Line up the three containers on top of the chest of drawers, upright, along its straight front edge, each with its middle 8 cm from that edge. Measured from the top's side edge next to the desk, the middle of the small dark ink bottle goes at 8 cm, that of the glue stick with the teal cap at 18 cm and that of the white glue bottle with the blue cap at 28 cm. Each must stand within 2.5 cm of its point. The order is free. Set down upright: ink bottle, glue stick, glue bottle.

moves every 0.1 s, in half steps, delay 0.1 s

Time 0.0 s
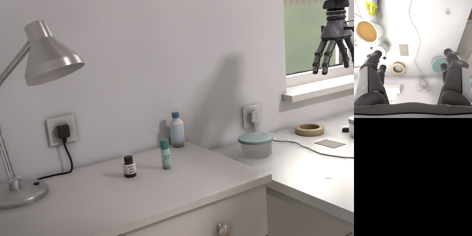C513 R623547580500600500413500450126t518426647i518574647m482574647r482426647e633486557

hold
R485500496t500506500i500494500m500494500r500506500
R463500489t500512500i500489500m500489500r500511500
R439500484i500489500m500489500r500511500
R420500479t500509499i500489499m500489499r500511499
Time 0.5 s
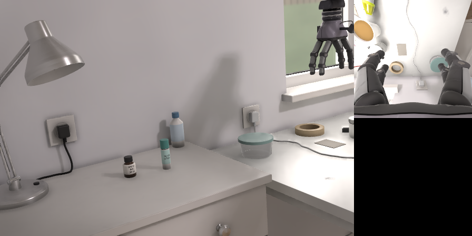C513 R618547579500600500413500450115t518435647i518566647m482566647r482434647e630486557

R407500477t500506500i500489500m500489500r500511500
R399500474t500506500i500489500m500489500r500511500
R399500474t500506500i500488500m500488500r500512500
R398500473t500507500i500489500m500489500r500511500
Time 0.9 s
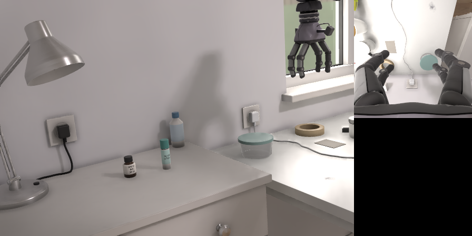C513 R598547574500600500413501450094t518443647i518553647m482553647r482447647e614486553

R398500473t500507500i500489500m500489500r500511500
R398500473t500508500i500488500m500488500r500512500
R398500473t500508500i500488500m500488500r500512500
R398500473t500509500i500488500m500488500r500512500
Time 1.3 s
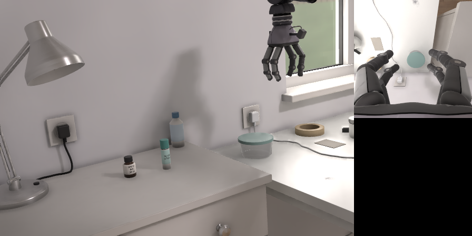C513 R576547568501600500413501450072t518452647i518539647m482539647r482461647e594486549

R396500471t500509500i500495500m500495500r500505500
R398500473t500510500i500495500m500495500r500505500
R399500474t500512500
R401500475t500502500i500494499m500494499r500506499
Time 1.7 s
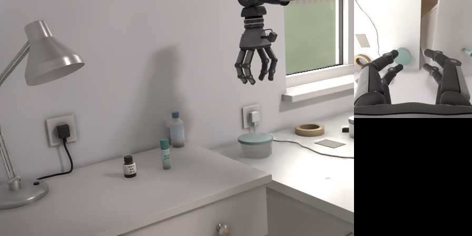C513 R554547562501600500413501450052t518464647i518531647m482531647r482469647e574486545

R397500474t500507499i500486497m500486497r500514497
R399500474t500503500i500499500m500499500r500501500
R399500474t500508499i500494499m500494499r500506499
R398500473t500501500i500507501m500507501r500493501
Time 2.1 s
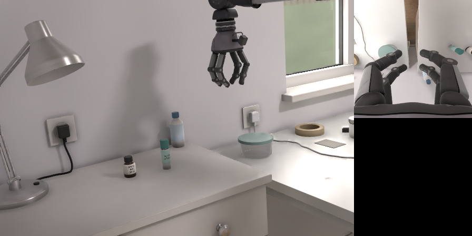C513 R531547556500600500413500450037t518471646i518523646m482523646r482477646e554486541

R398500473
R398500473
R399500474
R399500474
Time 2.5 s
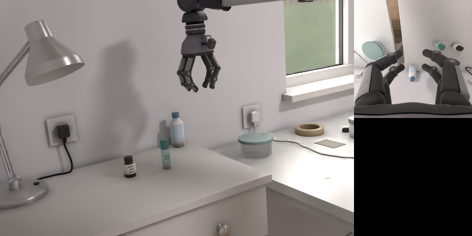C513 R509547550500600500413500450041t518471646i518528646m482528646r482472646e532486537

R402500473
R405500476
R420500479
R436500482
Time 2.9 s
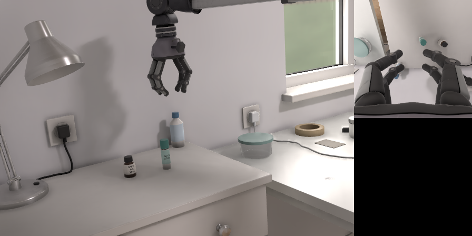C513 R488547545500600500413500450042t518471646i518529646m482529646r482471646e512486533

R454500488
R470500493
R485500496
R494500498
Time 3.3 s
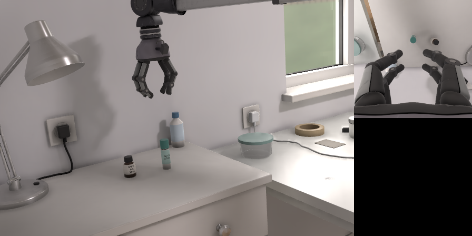C513 R479547543500600500413500450042t518471646i518529646m482529646r482471646e502486531

hold
hold
hold
R502504501
R502516501e500516500
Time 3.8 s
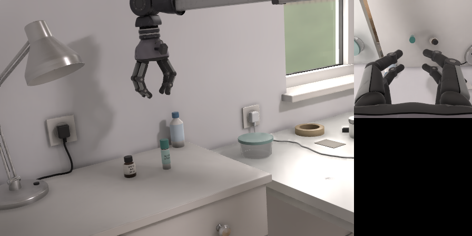C513 R479547542500600500413500450042t518471646i518529646m482529646r482471646e501486531

R500532500e500532500
R500544500e500540500
R500556500e500546500
R500558500e500546500
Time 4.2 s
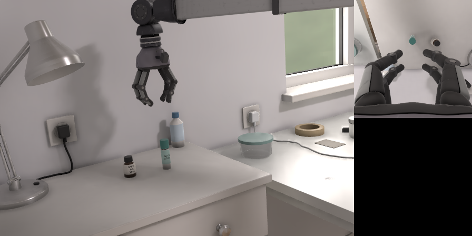C513 R479554542500600500413500450042t518471646i518529646m482529646r482471646e501491531

R500556500e500544500
R500556500e500544500
R500558500e500544500
R500558500e500544500
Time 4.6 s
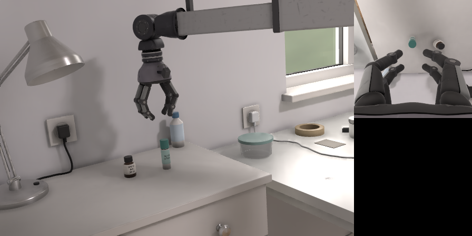C513 R479564542500600500413500450042t518471646i518529646m482529646r482471646e501502531

R500556500e500544500
R500552500e500544500
R500540500e500540500
hold
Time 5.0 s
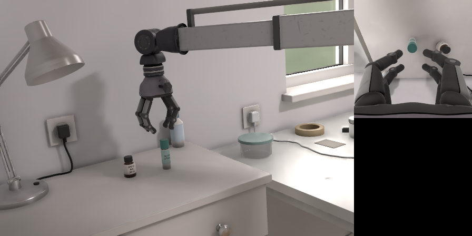C513 R479574542500600500413500450042t518471646i518529646m482529646r482471646e501512531

hold
hold
hold
hold
R500504500
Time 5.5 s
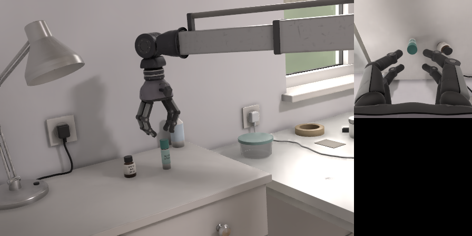C513 R479576542500600500413500450042t518471646i518529646m482529646r482471646e501514531

R500516500e500516500
R500534500e500532500
R498548499e500544500
R498554499e500546500
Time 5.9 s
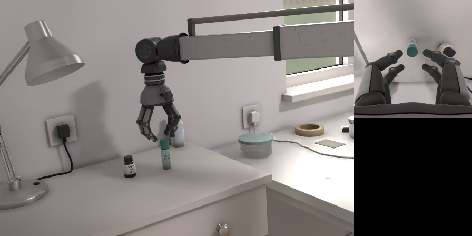C513 R479581542500600500413500450042t518471646i518529646m482529646r482471646e501518531

R500552500e500544500
R500546500e500544500
R500532500e500532500
R500512500
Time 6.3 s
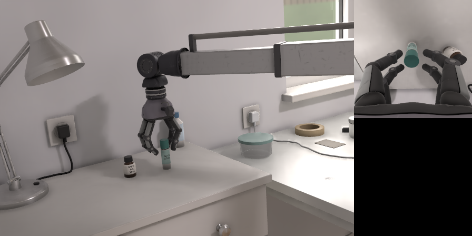C513 R479590542500600500413500450042t518471646i518529646m482529646r482471646e501528531

hold
hold
hold
R502500501t500501500i500499500m500499500r500501500
R503500502t500507500i500493500m500493500r500507500
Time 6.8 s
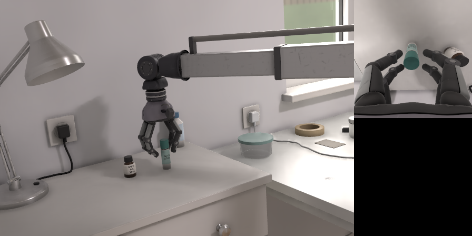C513 R479591542500600500413500450042t518471646i518529646m482529646r482471646e501529531

Rt500511500i500489500m500489500r500511500
Rt500511500i500489500m500489500r500511500
Rt500511500i500489500m500489500r500511500
Rt500502499i500497499m500497499r500503499
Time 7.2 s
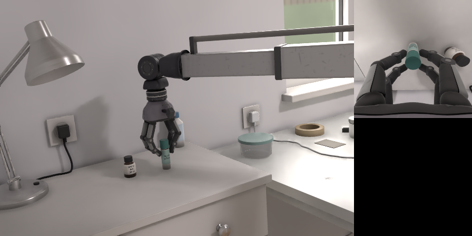C513 R479591543500600500413500450023t518481646i518520647m482519646r482481646e502529531

Rt500506497i500489496m500491496r500509496
Rt500512494i500480491m500485493r500515493
Rt500515493i500478490m500483492r500517492
Rt500516494i500477491m500486494r500514494
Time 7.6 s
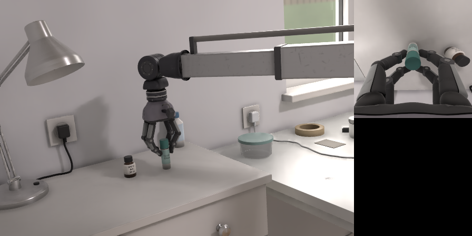C513 R479591543500600500413500450020t518482646i518518646m482507642r482493642e502529531

Rt500516494
Rm500491496r500509496
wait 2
R500496500
R500484500e499484502
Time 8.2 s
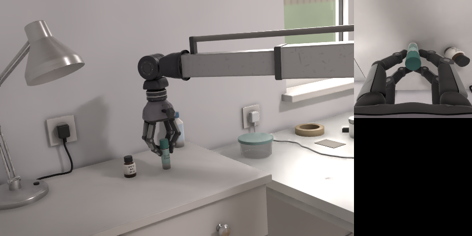C513 R479591543500600500413500450019t518483646i518518646m482506642r482494642e502529531

R500470500e499470502
R500466500e499466502
R500476500e500476500
hold
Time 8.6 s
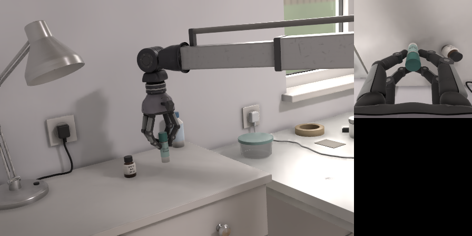C513 R479585543500600500413500450018t518483646i518517646m482506642r482494642e502524531

hold
R500500500
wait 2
R511500483
R525500464
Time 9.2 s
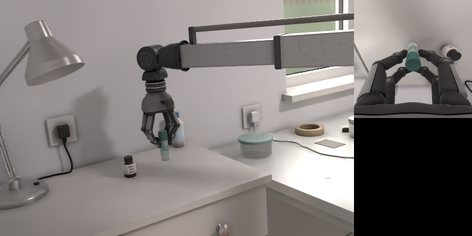C513 R479584543500600500413500450018t518483646i518517646m482506642r482494642e502523531

R537500445
R544500435
R550500425
R552500422
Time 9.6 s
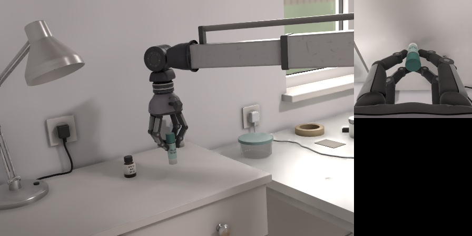C513 R486584532500600500413500450018t518483646i518517646m482506642r482494642e509523521

R548500426
R544500433
R538500441
R531500456
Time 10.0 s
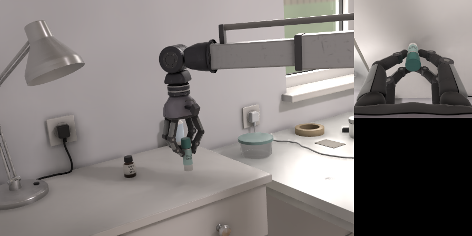C513 R497584516500600500413500450018t518483646i518517646m482506642r482494642e520523506

R520500470
R512500481
hold
R501500498
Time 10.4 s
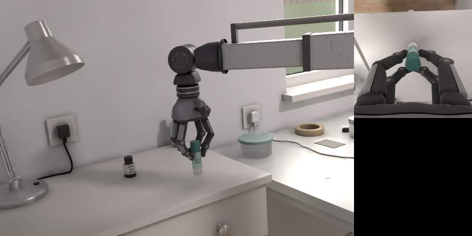C513 R502584509500600500413500450018t518483646i518517646m482506642r482494642e525523499

hold
hold
R500504500
R500518500e500518500
R500530500e500532500
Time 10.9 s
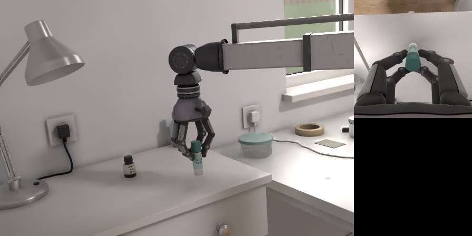C513 R502585508500600500413500450018t518483646i518517646m482506642r482494642e525523499

R500534500e500534500
R500524500e500524500
hold
hold
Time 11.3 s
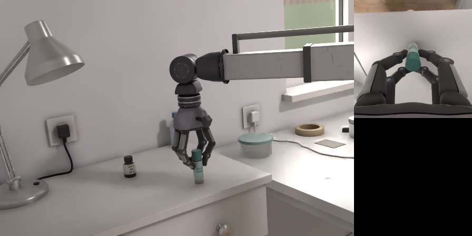C513 R502591508500600500413500450018t518483646i518517646m482506642r482494642e525529499

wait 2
Rt500512495i500482493m500493497r500507497
Rt500505499i500493498m500497499r500503499
Rt500499500i500501500m500501500r500499500
Rt500499500i500501500m500501500r500499500
Rt500498500i500502500m500502500r500498500
Rt500498500i500502500m500502500r500498500
Rt500495500i500505500m500507501r500493501
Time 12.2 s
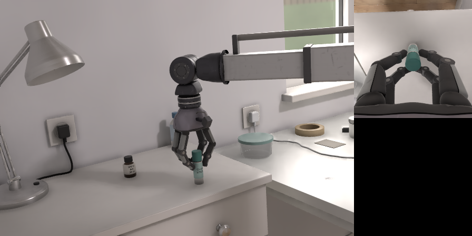C513 R502591508500600500413500450023t518481646i518520646m482508642r482492642e525529499

Rt500494500i500506500m500512503r500488503
Ri500504500m500513503r500487503
Rm500511503r500489503
Rm500507502r500493502
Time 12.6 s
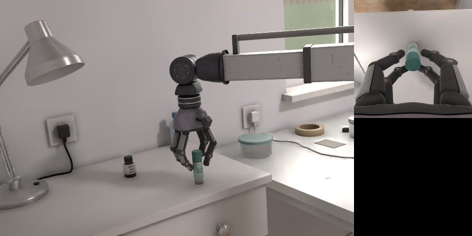C513 R502591508500600500413500450034t518475646i518525647m482517644r482483644e525529499

Rm500504501r500496501
Rm500503501r500497501
hold
hold
R500496500
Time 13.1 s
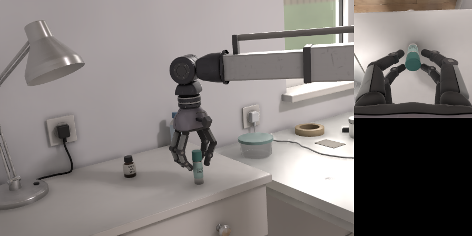C513 R502591508500600500413500450035t518475646i518525647m482525647r482475647e525529499

R500484500e500484500
R500466500e500468500
R500452500e500456500
R500448500e500454500
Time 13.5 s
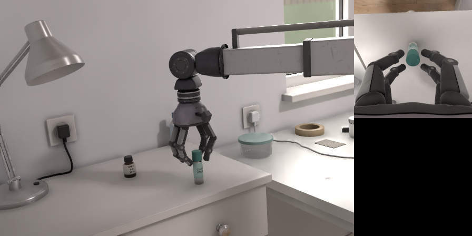C513 R502586508500600500413500450035t518475646i518525647m482525647r482475647e525526499

R500450500e500454500
R500460500e500460500
R500476500e500476500
hold
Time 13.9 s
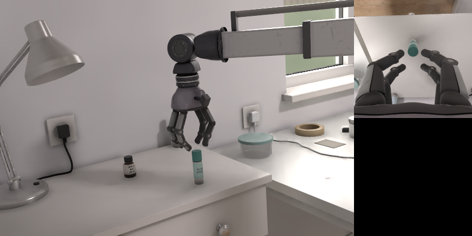C513 R502577508500600500413500450035t518475646i518525647m482525647r482475647e525516499

hold
hold
hold
R481500508t500497500i500504500m500504500r500496500
R461500518t500494500i500506500m500506500r500494500
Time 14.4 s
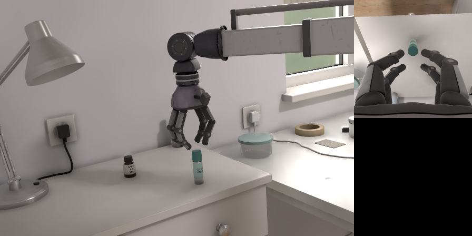C513 R502577508500600500413500450035t518475646i518525647m482525647r482475647e525515499

R439500527t500495500r500495500
R427500533m500503500
R419500537
R415500539
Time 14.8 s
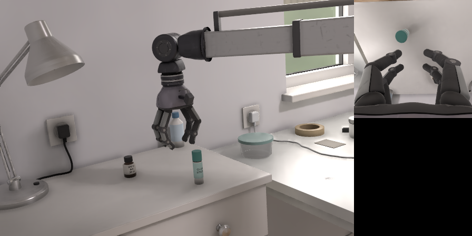C513 R490577514500600500413500450045t518469646i518531647m482531647r482470647e513515504

R413500539
R413500539
R419500537
R427500533
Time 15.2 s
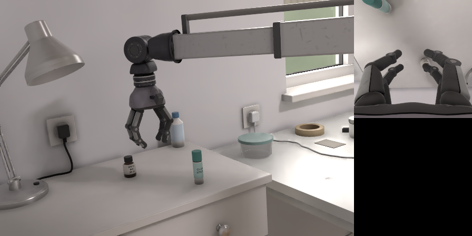C513 R472577522500600500413500450046t518469646i518531647m482531647r482469647e495515513

R438500528
R450500522
R468500513
R481500508
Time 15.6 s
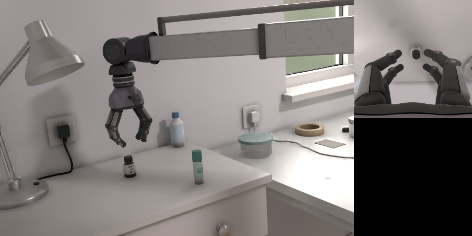C513 R458577529500600500413500450046t518469646i518531647m482531647r482469647e481515519

R492500504
hold
hold
hold
R500508500e500508500
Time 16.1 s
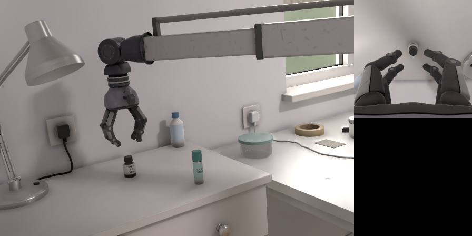C513 R455577530500600500413500450046t518469646i518531647m482531647r482469647e478515520

R500524500e500524500
R500542500e500538500
R500554500e500546500
R500560500e500546500
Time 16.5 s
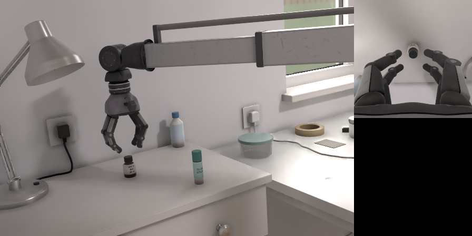C513 R455583530500600500413500450046t518469646i518531647m482531647r482469647e478520520

R500556500e500544500
R500558500e500544500
R500558500e500544500
R500548500e500544500
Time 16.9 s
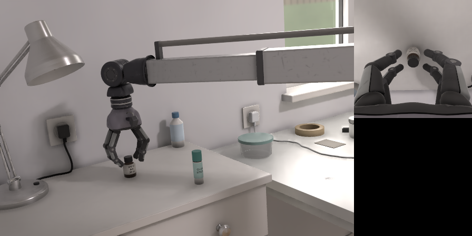C513 R455593530500600500413500450046t518469646i518531647m482531647r482469647e479530520

R500534500e500534500
hold
hold
hold
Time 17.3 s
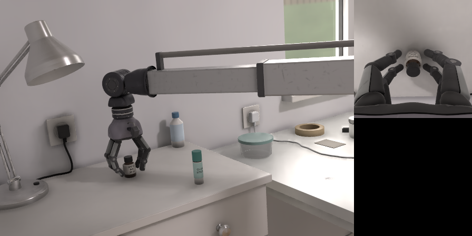C513 R455598530500600500413500450046t518469646i518531647m482531647r482469647e479537520

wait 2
Rt500505500i500495500m500495500r500505500
Rt500510500i500489500m500489500r500511500
Rt500512500i500488500m500488500r500512500
Rt500512500i500488500m500488500r500512500
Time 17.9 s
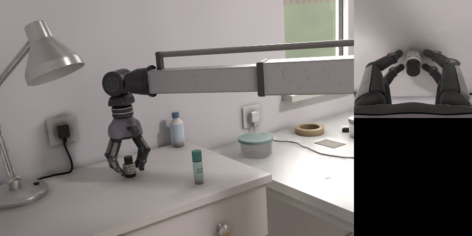C513 R455598530500600500413500450038t518474647i518527647m482527647r482473647e479537520

Rt500503500i500498500m500498500r500502500
Rt500506498i500491497m500490497r500510497
Rt500503500i500496500m500496500r500504500
Rt500504500m500495500r500505500
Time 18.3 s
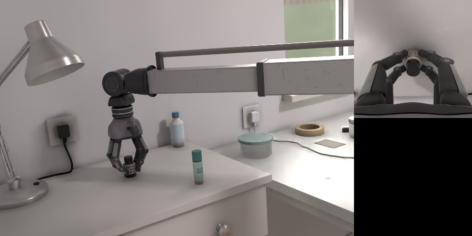C513 R455598530500600500413500450019t518483646i518518646m482518647r482482646e478537520

Rt500503499i500495499m500495498r500505498
Rt500509496i500486494m500485494r500514494
Rt500514493i500478489m500477489r500522489
Rm500479490r500521490
Ri500481491
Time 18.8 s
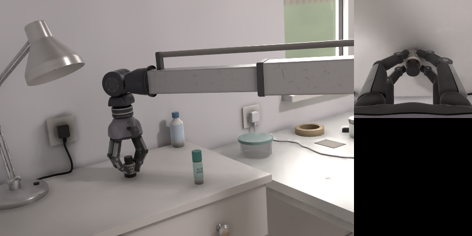C513 R455598530500600500413500450013t519486646i518514646m482514646r482485646e478537520

Rm500482491
Rm500482492
hold
hold
R500496500
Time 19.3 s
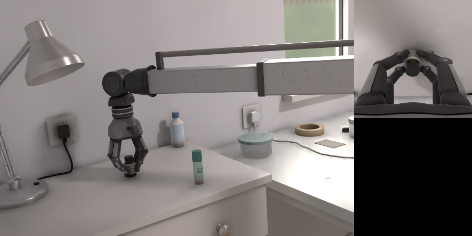C513 R455598530500600500413500450012t519486645i518514645m482513645r482486645e478537520

R500484500e500486500
R500472500e500472500
R500466500e500468500
R500474500e500476500
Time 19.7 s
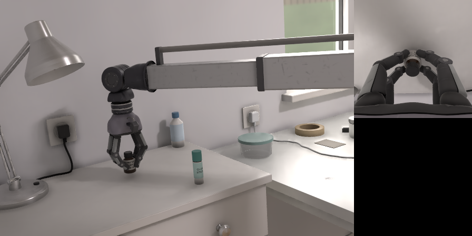C513 R455594530500600500413500450012t519486645i518514645m482513645r482486645e478533520

hold
hold
hold
hold
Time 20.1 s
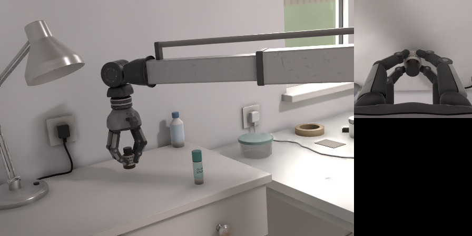C513 R455592530500600500413500450012t519486645i518514645m482513645r482486645e478530520

R521500506
R544500511
R568500516
R581500519
R591500516
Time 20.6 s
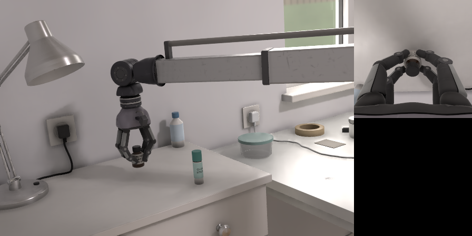C513 R464592532500600500413500450012t519486645i518514645m482513645r482486645e487530522

R597500508
R600500501
R599500495
R596500485
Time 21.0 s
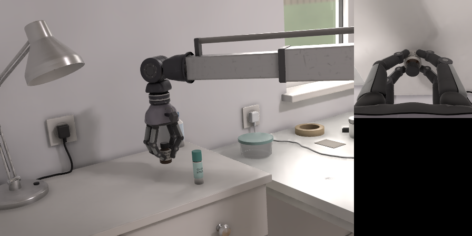C513 R484592534500600500413500450012t519486645i518514645m482513645r482486645e507530523

R594500479
R593500470
R592500462
R585500457i501481491m501483492r501520491
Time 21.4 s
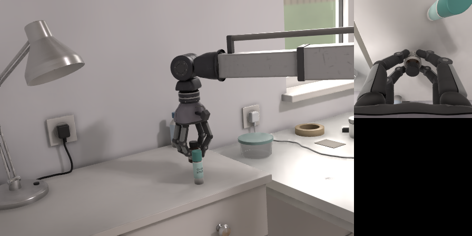C513 R505592529500600500413500450012t519486645i518514645m482513645r482486645e527530518

R574500458
R560500460
R547500465i501481491m501483492r501519491
R530500477t499513494i501481491m501483492r501519491
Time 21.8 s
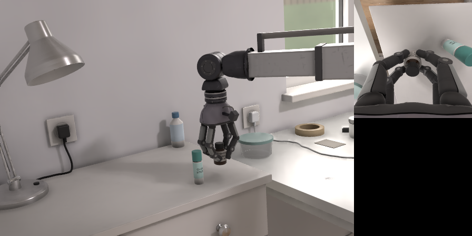C513 R521592520500600500413500450012t519486645i518514645m482513645r482486645e544530509

R517500488i501481491m501483492r501519491
R506500495i501481491m501483492r501519491
Ri501481491m501483492r501519491
R500500500i501481491m501483492r501519491
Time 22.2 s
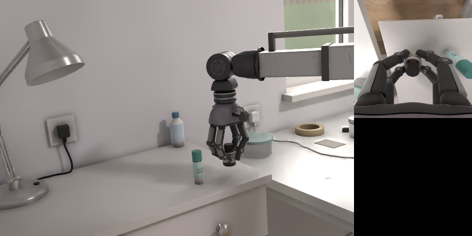C513 R526592517500600500413500450012t519486645i518514645m482513645r482486645e548530505

Ri501481491m502483492r501519491
Ri502481491m502483492r502519491
R502510501i502481491m502483492r502519491e500510500
R500524500i502481491m502483492r502519491e500526500
R500534500i502481491m502483492r502519491e500534500
R500530500t498512494i502481491m502483492r502519491e500532500
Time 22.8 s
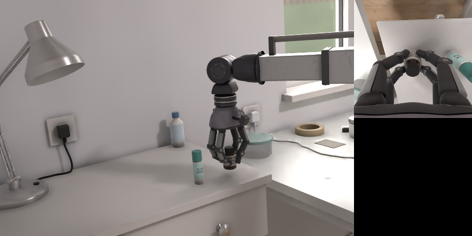C513 R526595517500600500413500450012t519486645i518514645m482513645r482486645e548533505

R500516500i502481491m502483492r502519491e500518500
Ri502481491m502483492r502519491
Ri502481491m502483492r502519491
Ri502481491m502483492r502519491
Ri502481491m502483492r502519491
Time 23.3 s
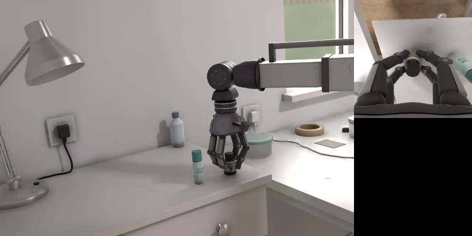C513 R526598517500600500413500450012t519486645i518514645m482513645r482486645e548537505

Rt499510496i501484493m502486494r501516493
Rt500504499i501494498m501494498r501506498
Rt500499500i500501500m500501500r500499500
Rt500499500i500501500m500501500r500499500
Rt500498500i500501500m500502500r500499500
Rt500498500i500502500m500502500r500498500
Rt499495500i500505500m500506500r500494500
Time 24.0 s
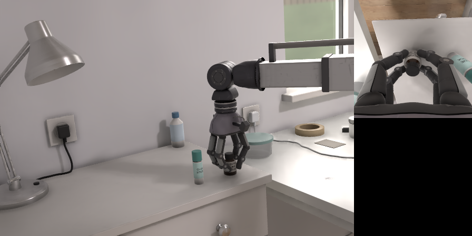C513 R526598517500600500413500450017t519484646i518516646m482515646r482484646e548537505

Rt499490500i500510500m500511500r500490500
Rt499489500r500490500
Rt500494501i500506501m500506501r500494501
Rt500499501
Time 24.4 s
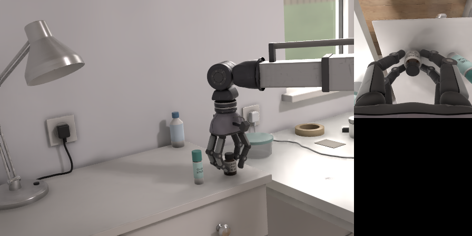C513 R526598517500600500413500450034t518475646i518524646m482524646r482476646e548537505

hold
hold
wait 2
R500494500
R500482500e500482500
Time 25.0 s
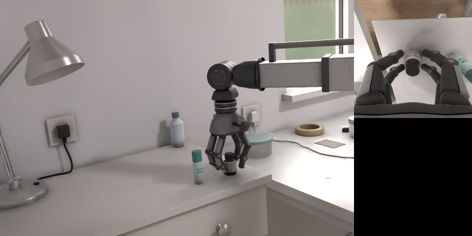C513 R526598517500600500413500450037t518474647i518527647m482526647r482473647e548537505

R500466500e500468500
R500452500e500458500
R500442500e500454500
R500442500e500456500
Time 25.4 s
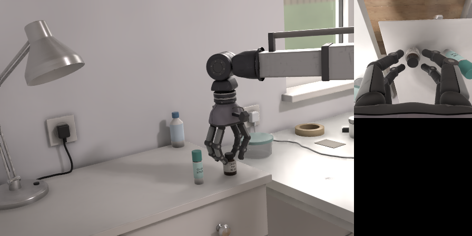C513 R526591517500600500413500450037t518474647i518527647m482526647r482473647e548530505

R500442500e500456500
R500442500e500456500
R500444500e500456500
R500444500e500456500
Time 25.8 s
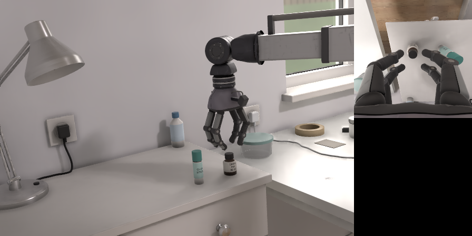C513 R526581517500600500413500450037t518474647i518527647m482526647r482473647e548520505

R500442500e500456500
R500448500e500456500
R500458500e500458500
R500476500e500476500
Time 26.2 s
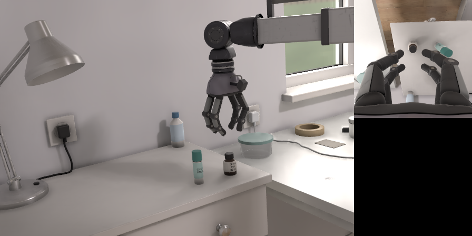C513 R526571517500600500413500450037t518474647i518527647m482526647r482473647e548510505

hold
hold
hold
hold
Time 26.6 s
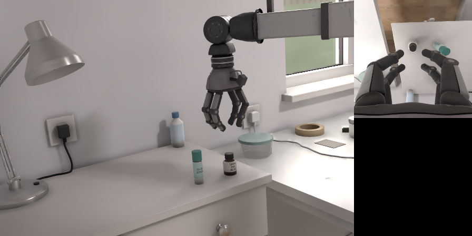C513 R526569517500600500413500450037t518474647i518527647m482526647r482473647e548507505

R490500523502500501500t500496500i500503500m500504500r500497500
R479500547503500502500t500491500i500509500m500509500r500491500
R468500569506500502500t500491500i500509500m500509500
R461500581508500503500m500507500
R457500593509500504500
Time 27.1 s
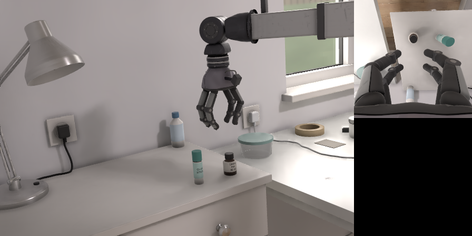C513 R522569525499600502413500450050t518467647i518533647m482533647r482467647e545507512

R455500596508500506500
R452498599508500506500
R454498601509500504500
R453496598509500504500
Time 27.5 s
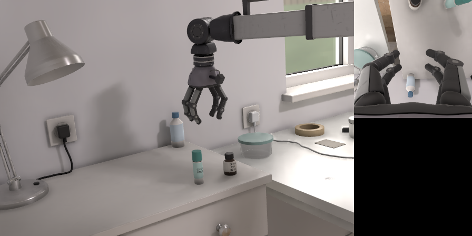C513 R512569546495600508413500450055t518464647i518535647m482536647r482465647e536507528

R455496599509500504500
R455498596509500504500
R455498596508500506500
R457496593508500506500
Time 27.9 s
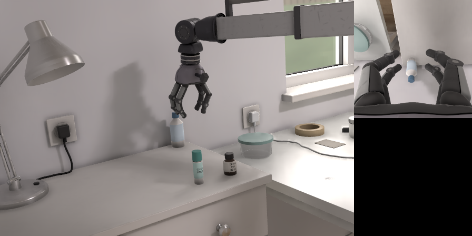C513 R502568568492599514413500450055t518464647i518535647m482536647r482465647e528507545

R460496585508500503500
R466496572508500503500
R473498555
R484498538503500502500
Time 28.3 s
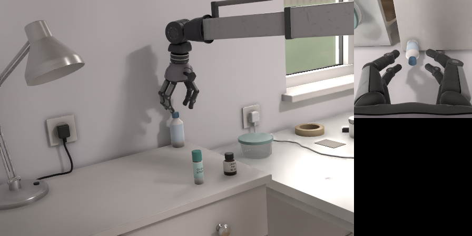C513 R493567586489598519413500450055t518464647i518535647m482536647r482465647e520507559

R490498523
R496498509
hold
R500500500
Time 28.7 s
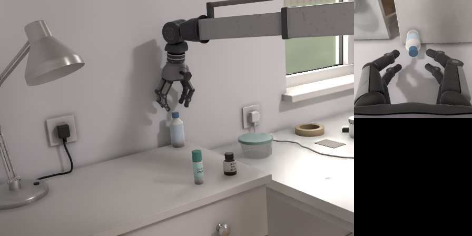C513 R491567592488597521413500450055t518464647i518535647m482536647r482465647e518507564

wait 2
R500510500e500510497
R500524500e500526497
R500542500e500536500
R500554500e499544502
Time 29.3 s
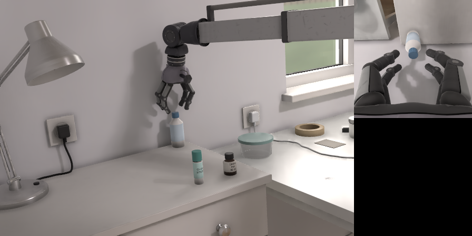C513 R491570592488597521413500450055t518464647i518535647m482536647r482465647e518509564

R500558500e498546503
R500556500e499544502
R500554500e500544500
R500552500e500544497
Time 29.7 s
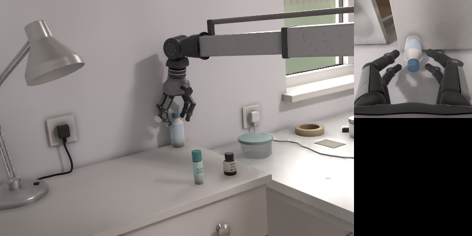C513 R491581592489597520413500450055t518464647i518535647m482536647r482465647e518519565

R500542500e502542494
hold
R500504500502500501500
hold
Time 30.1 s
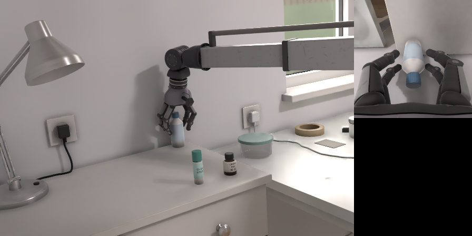C513 R491587592488597521413500450055t518464647i518535647m482536647r482465647e518528564

hold
Rt500502500i500498500m500498500r500502500
Rt500508500i500492500m500492500r500508500
Rt500512500i500488500m500488500r500512500
Rt500512500i500488500m500488500r500512500
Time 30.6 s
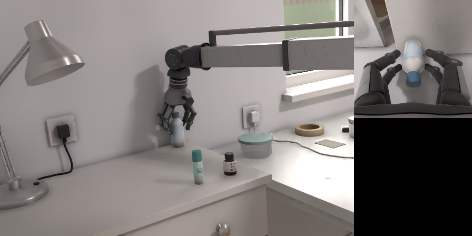C513 R491587592488597521413500450047t518469647i518532647m482532647r482468647e518528564

Rt500505500i500495500m500495500r500505500
Rt500505498i500493498m500493498r500507498
Rt500509497i500486496m500487496r500513496
Rt500512496i500483494m500484495r500516495
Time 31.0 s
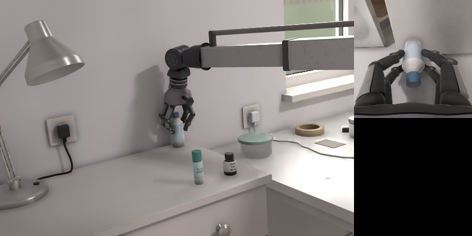C513 R491587592488597521413500450032t518476646i518524647m482523646r482477646e518528564

Rm500486496r500513496
Rm500488496
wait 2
R500496500
R500484500e498484499
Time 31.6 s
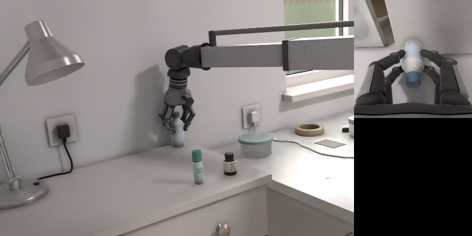C513 R491587592488597521413500450030t518478646i518523646m482521646r482479646e518528564

R500470500e500472500
R501466498e500466500
R501474498t500511496i500484494m500487495r500513495e500476500
Rt500514495i500481493m500484494r500517494
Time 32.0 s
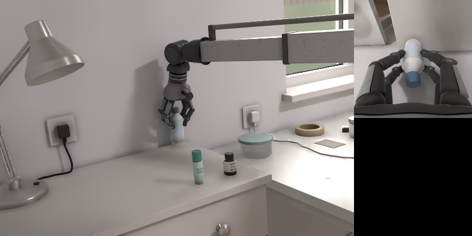C513 R491582592488597521413500450030t518478646i518523646m482521646r482479646e518522564

Rt500515494i500478492m500482493r500519492
Rr500519493
hold
hold
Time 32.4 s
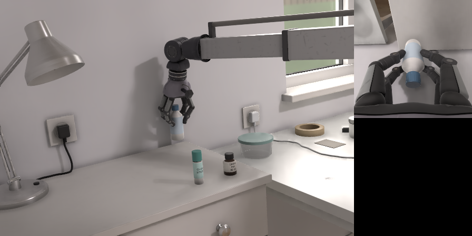C513 R491581592488597521413500450028t519478646i518522646m482521645r482480645e518521564

R497500478
R496500452
R496498426
R494498412
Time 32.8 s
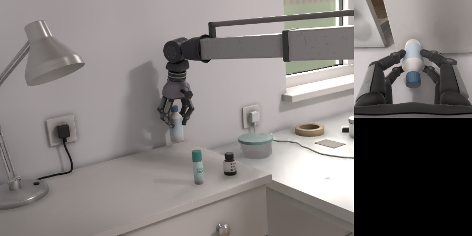C513 R490581585488597521413500450028t519479646i518522646m482521645r482480645e518521560

R493500404
R492500398
R492500398
R492500398
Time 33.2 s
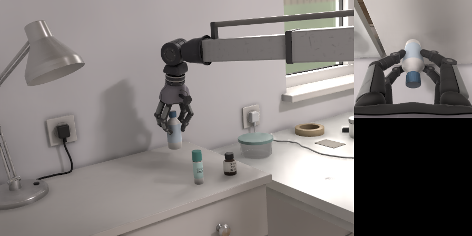C513 R489581564488597521413500450028t519479646i518522646m482521645r482480645e518521541

R491500396
R492500398
R493500397
R493500397
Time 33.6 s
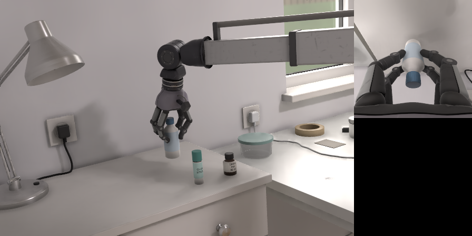C513 R487581542488597521413500450028t519479646i518522646m482521645r482480645e517521521

R493500397
R492500398
R492500398
R492500398
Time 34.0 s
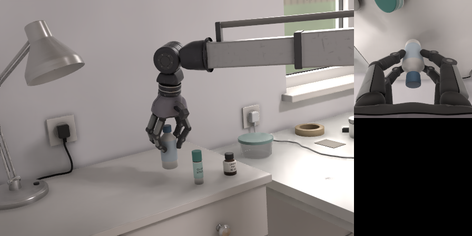C513 R485581520488597521413500450028t519479646i518522646m482521645r482480645e516521500

R492500401
R493500410
R494500425
R496500442
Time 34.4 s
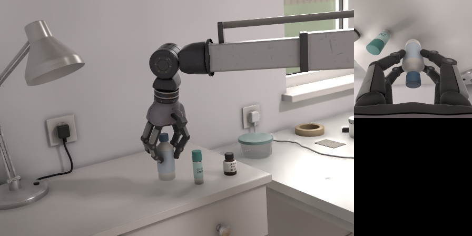C513 R483581500488597521413500450028t519479646i518522646m482521645r482480645e515521482

R496500459
R498500476
hold
hold
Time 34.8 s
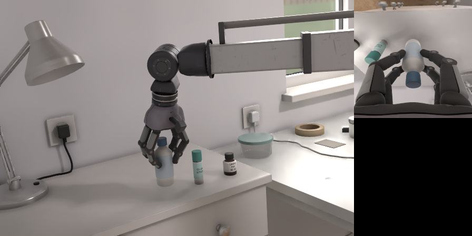C513 R483581492488597521413500450028t519479646i518522646m482521645r482480645e515521473

R500500500
Rt499514495i501478491m501482493r501518493
Ri501478491m501482493r501518493
Ri501478491m501482493r501518493
Ri501479492m501482494r501518493
Ri501479492m501482494r501518493
Ri501479492m501482494r501518494
Ri501478492m501482494r501518494
Ri501478492m501482494r501518494
Ri501478492m501482494r501518493
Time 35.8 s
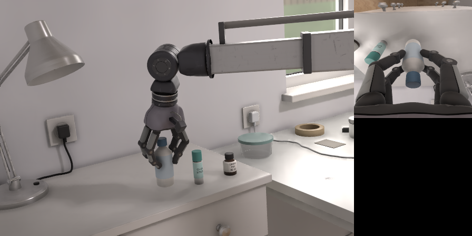C513 R483581492488597521413500450028t519478646i518522646m482521645r482480645e515521473

R500504500i501478492m501482494r501518493
R500516500i501478492m501482494r501518493e500518500
R500530500i501478492m501482494r501518493e500530500
R500534500i501478492m501482494r501518493e500534500
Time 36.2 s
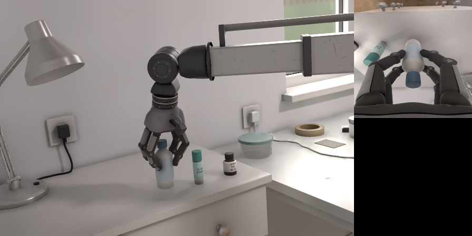C513 R483583492488597521413500450028t519478646i518522646m482521646r482480645e515523473

R500524500i501478491m502482493r501518493e500524500
Ri502478491m502482493r502518493
Ri502478491m502482493r502518493
Ri502479492m502482494r502518493
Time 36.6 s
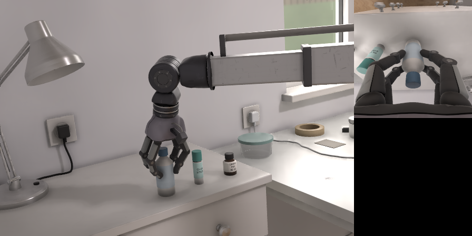C513 R483587492488597521413500450028t519478646i518522646m482521645r482480645e515528473

Ri502479492m502483494r502518493
Ri502479492m502483494r502518493
Rt500508498i501488496m501490497r501510497
Rt500501500i500499500m500499500r500501500
Rt500499500i500501500m500501500r500499500
Rt500499500i500501500m500501500r500499500
Rt500498500i500501500m500501500r500498500
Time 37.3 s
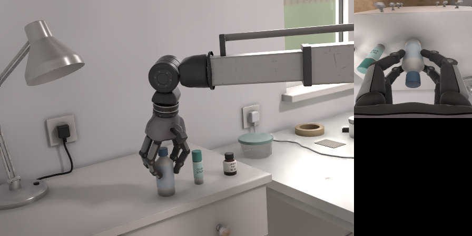C513 R483587492488597521413500450031t519477646i518524646m482522646r482478646e515528473

Rt500498500i500502500m500502500r500498500
Rt500492500i500508500m500509500r500491500
Rt499490500i500509500m500511500r500489500
Rt499494500i500506500m500508500r500492500
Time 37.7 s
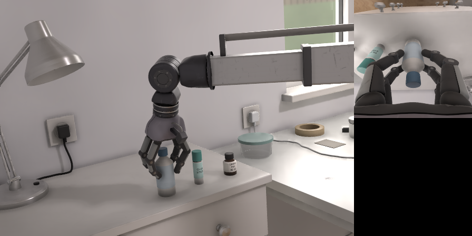C513 R483587492488597521413500450037t519474646i518527646m482525646r482475646e515528473

Rm500503500r500497500
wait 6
R500498500
R500490500e500490500
R500476500e500476500
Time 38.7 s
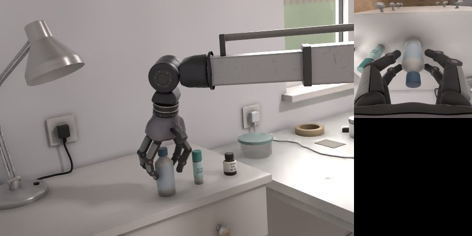C513 R483587492488597521413500450049t518467646i518533646m482533646r482468646e515527473

R500462500e500464500
R500450500e501458498
R500442500e504454495
R500442500e502456497
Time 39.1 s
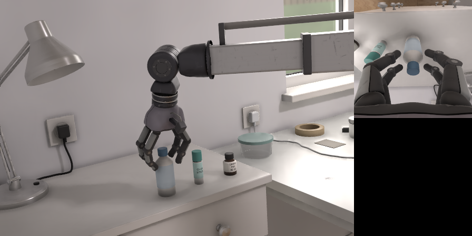C513 R483580492488597521413500450049t518467646i518533646m482533646r482468646e515520473

R500442500e501456498
R500444500e500456500
R500442500e500456500
R500444500e500456500
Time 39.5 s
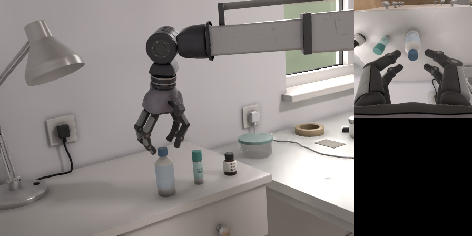C513 R483570492487597522413500450049t518467646i518533646m482532646r482468646e515510473

R500442500e500456500
R500446500e500456500
R500444500e500456500
R500444500e500456500
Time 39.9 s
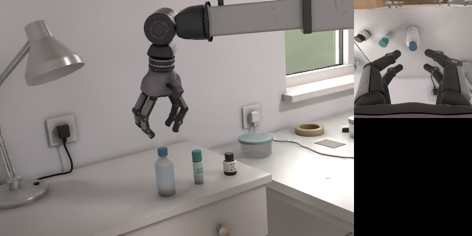C513 R483560492487597522413500450049t518467646i518533646m482533646r482468646e515500473

R500450500e499456502
R500460500e496460505
R500480500e498478503
hold
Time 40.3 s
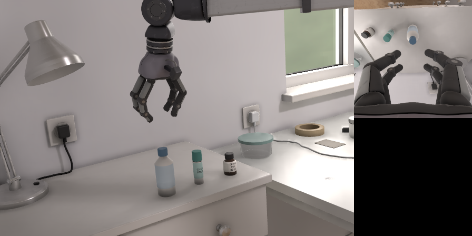C513 R483550492488597521413500450049t518467646i518533646m482532646r482468646e515491473

R500502500
hold
hold
hold
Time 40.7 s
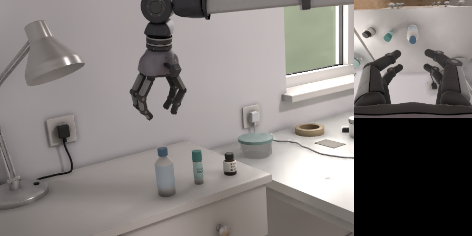C513 R483550492488597521413500450049t518467646i518533646m482532646r482468646e515490473

hold
hold
hold
hold
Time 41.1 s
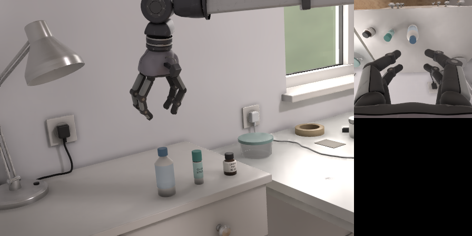C513 R483550492488597521413500450049t518467646i518533646m482532646r482468646e515490473

hold
hold
hold
hold
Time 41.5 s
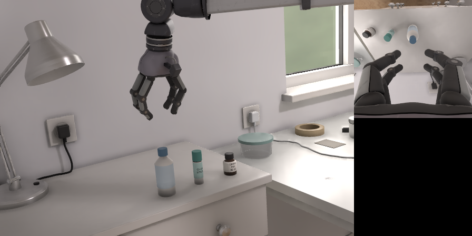C513 R483550492488597521413500450049t518467646i518533646m482532646r482468646e515490473

done
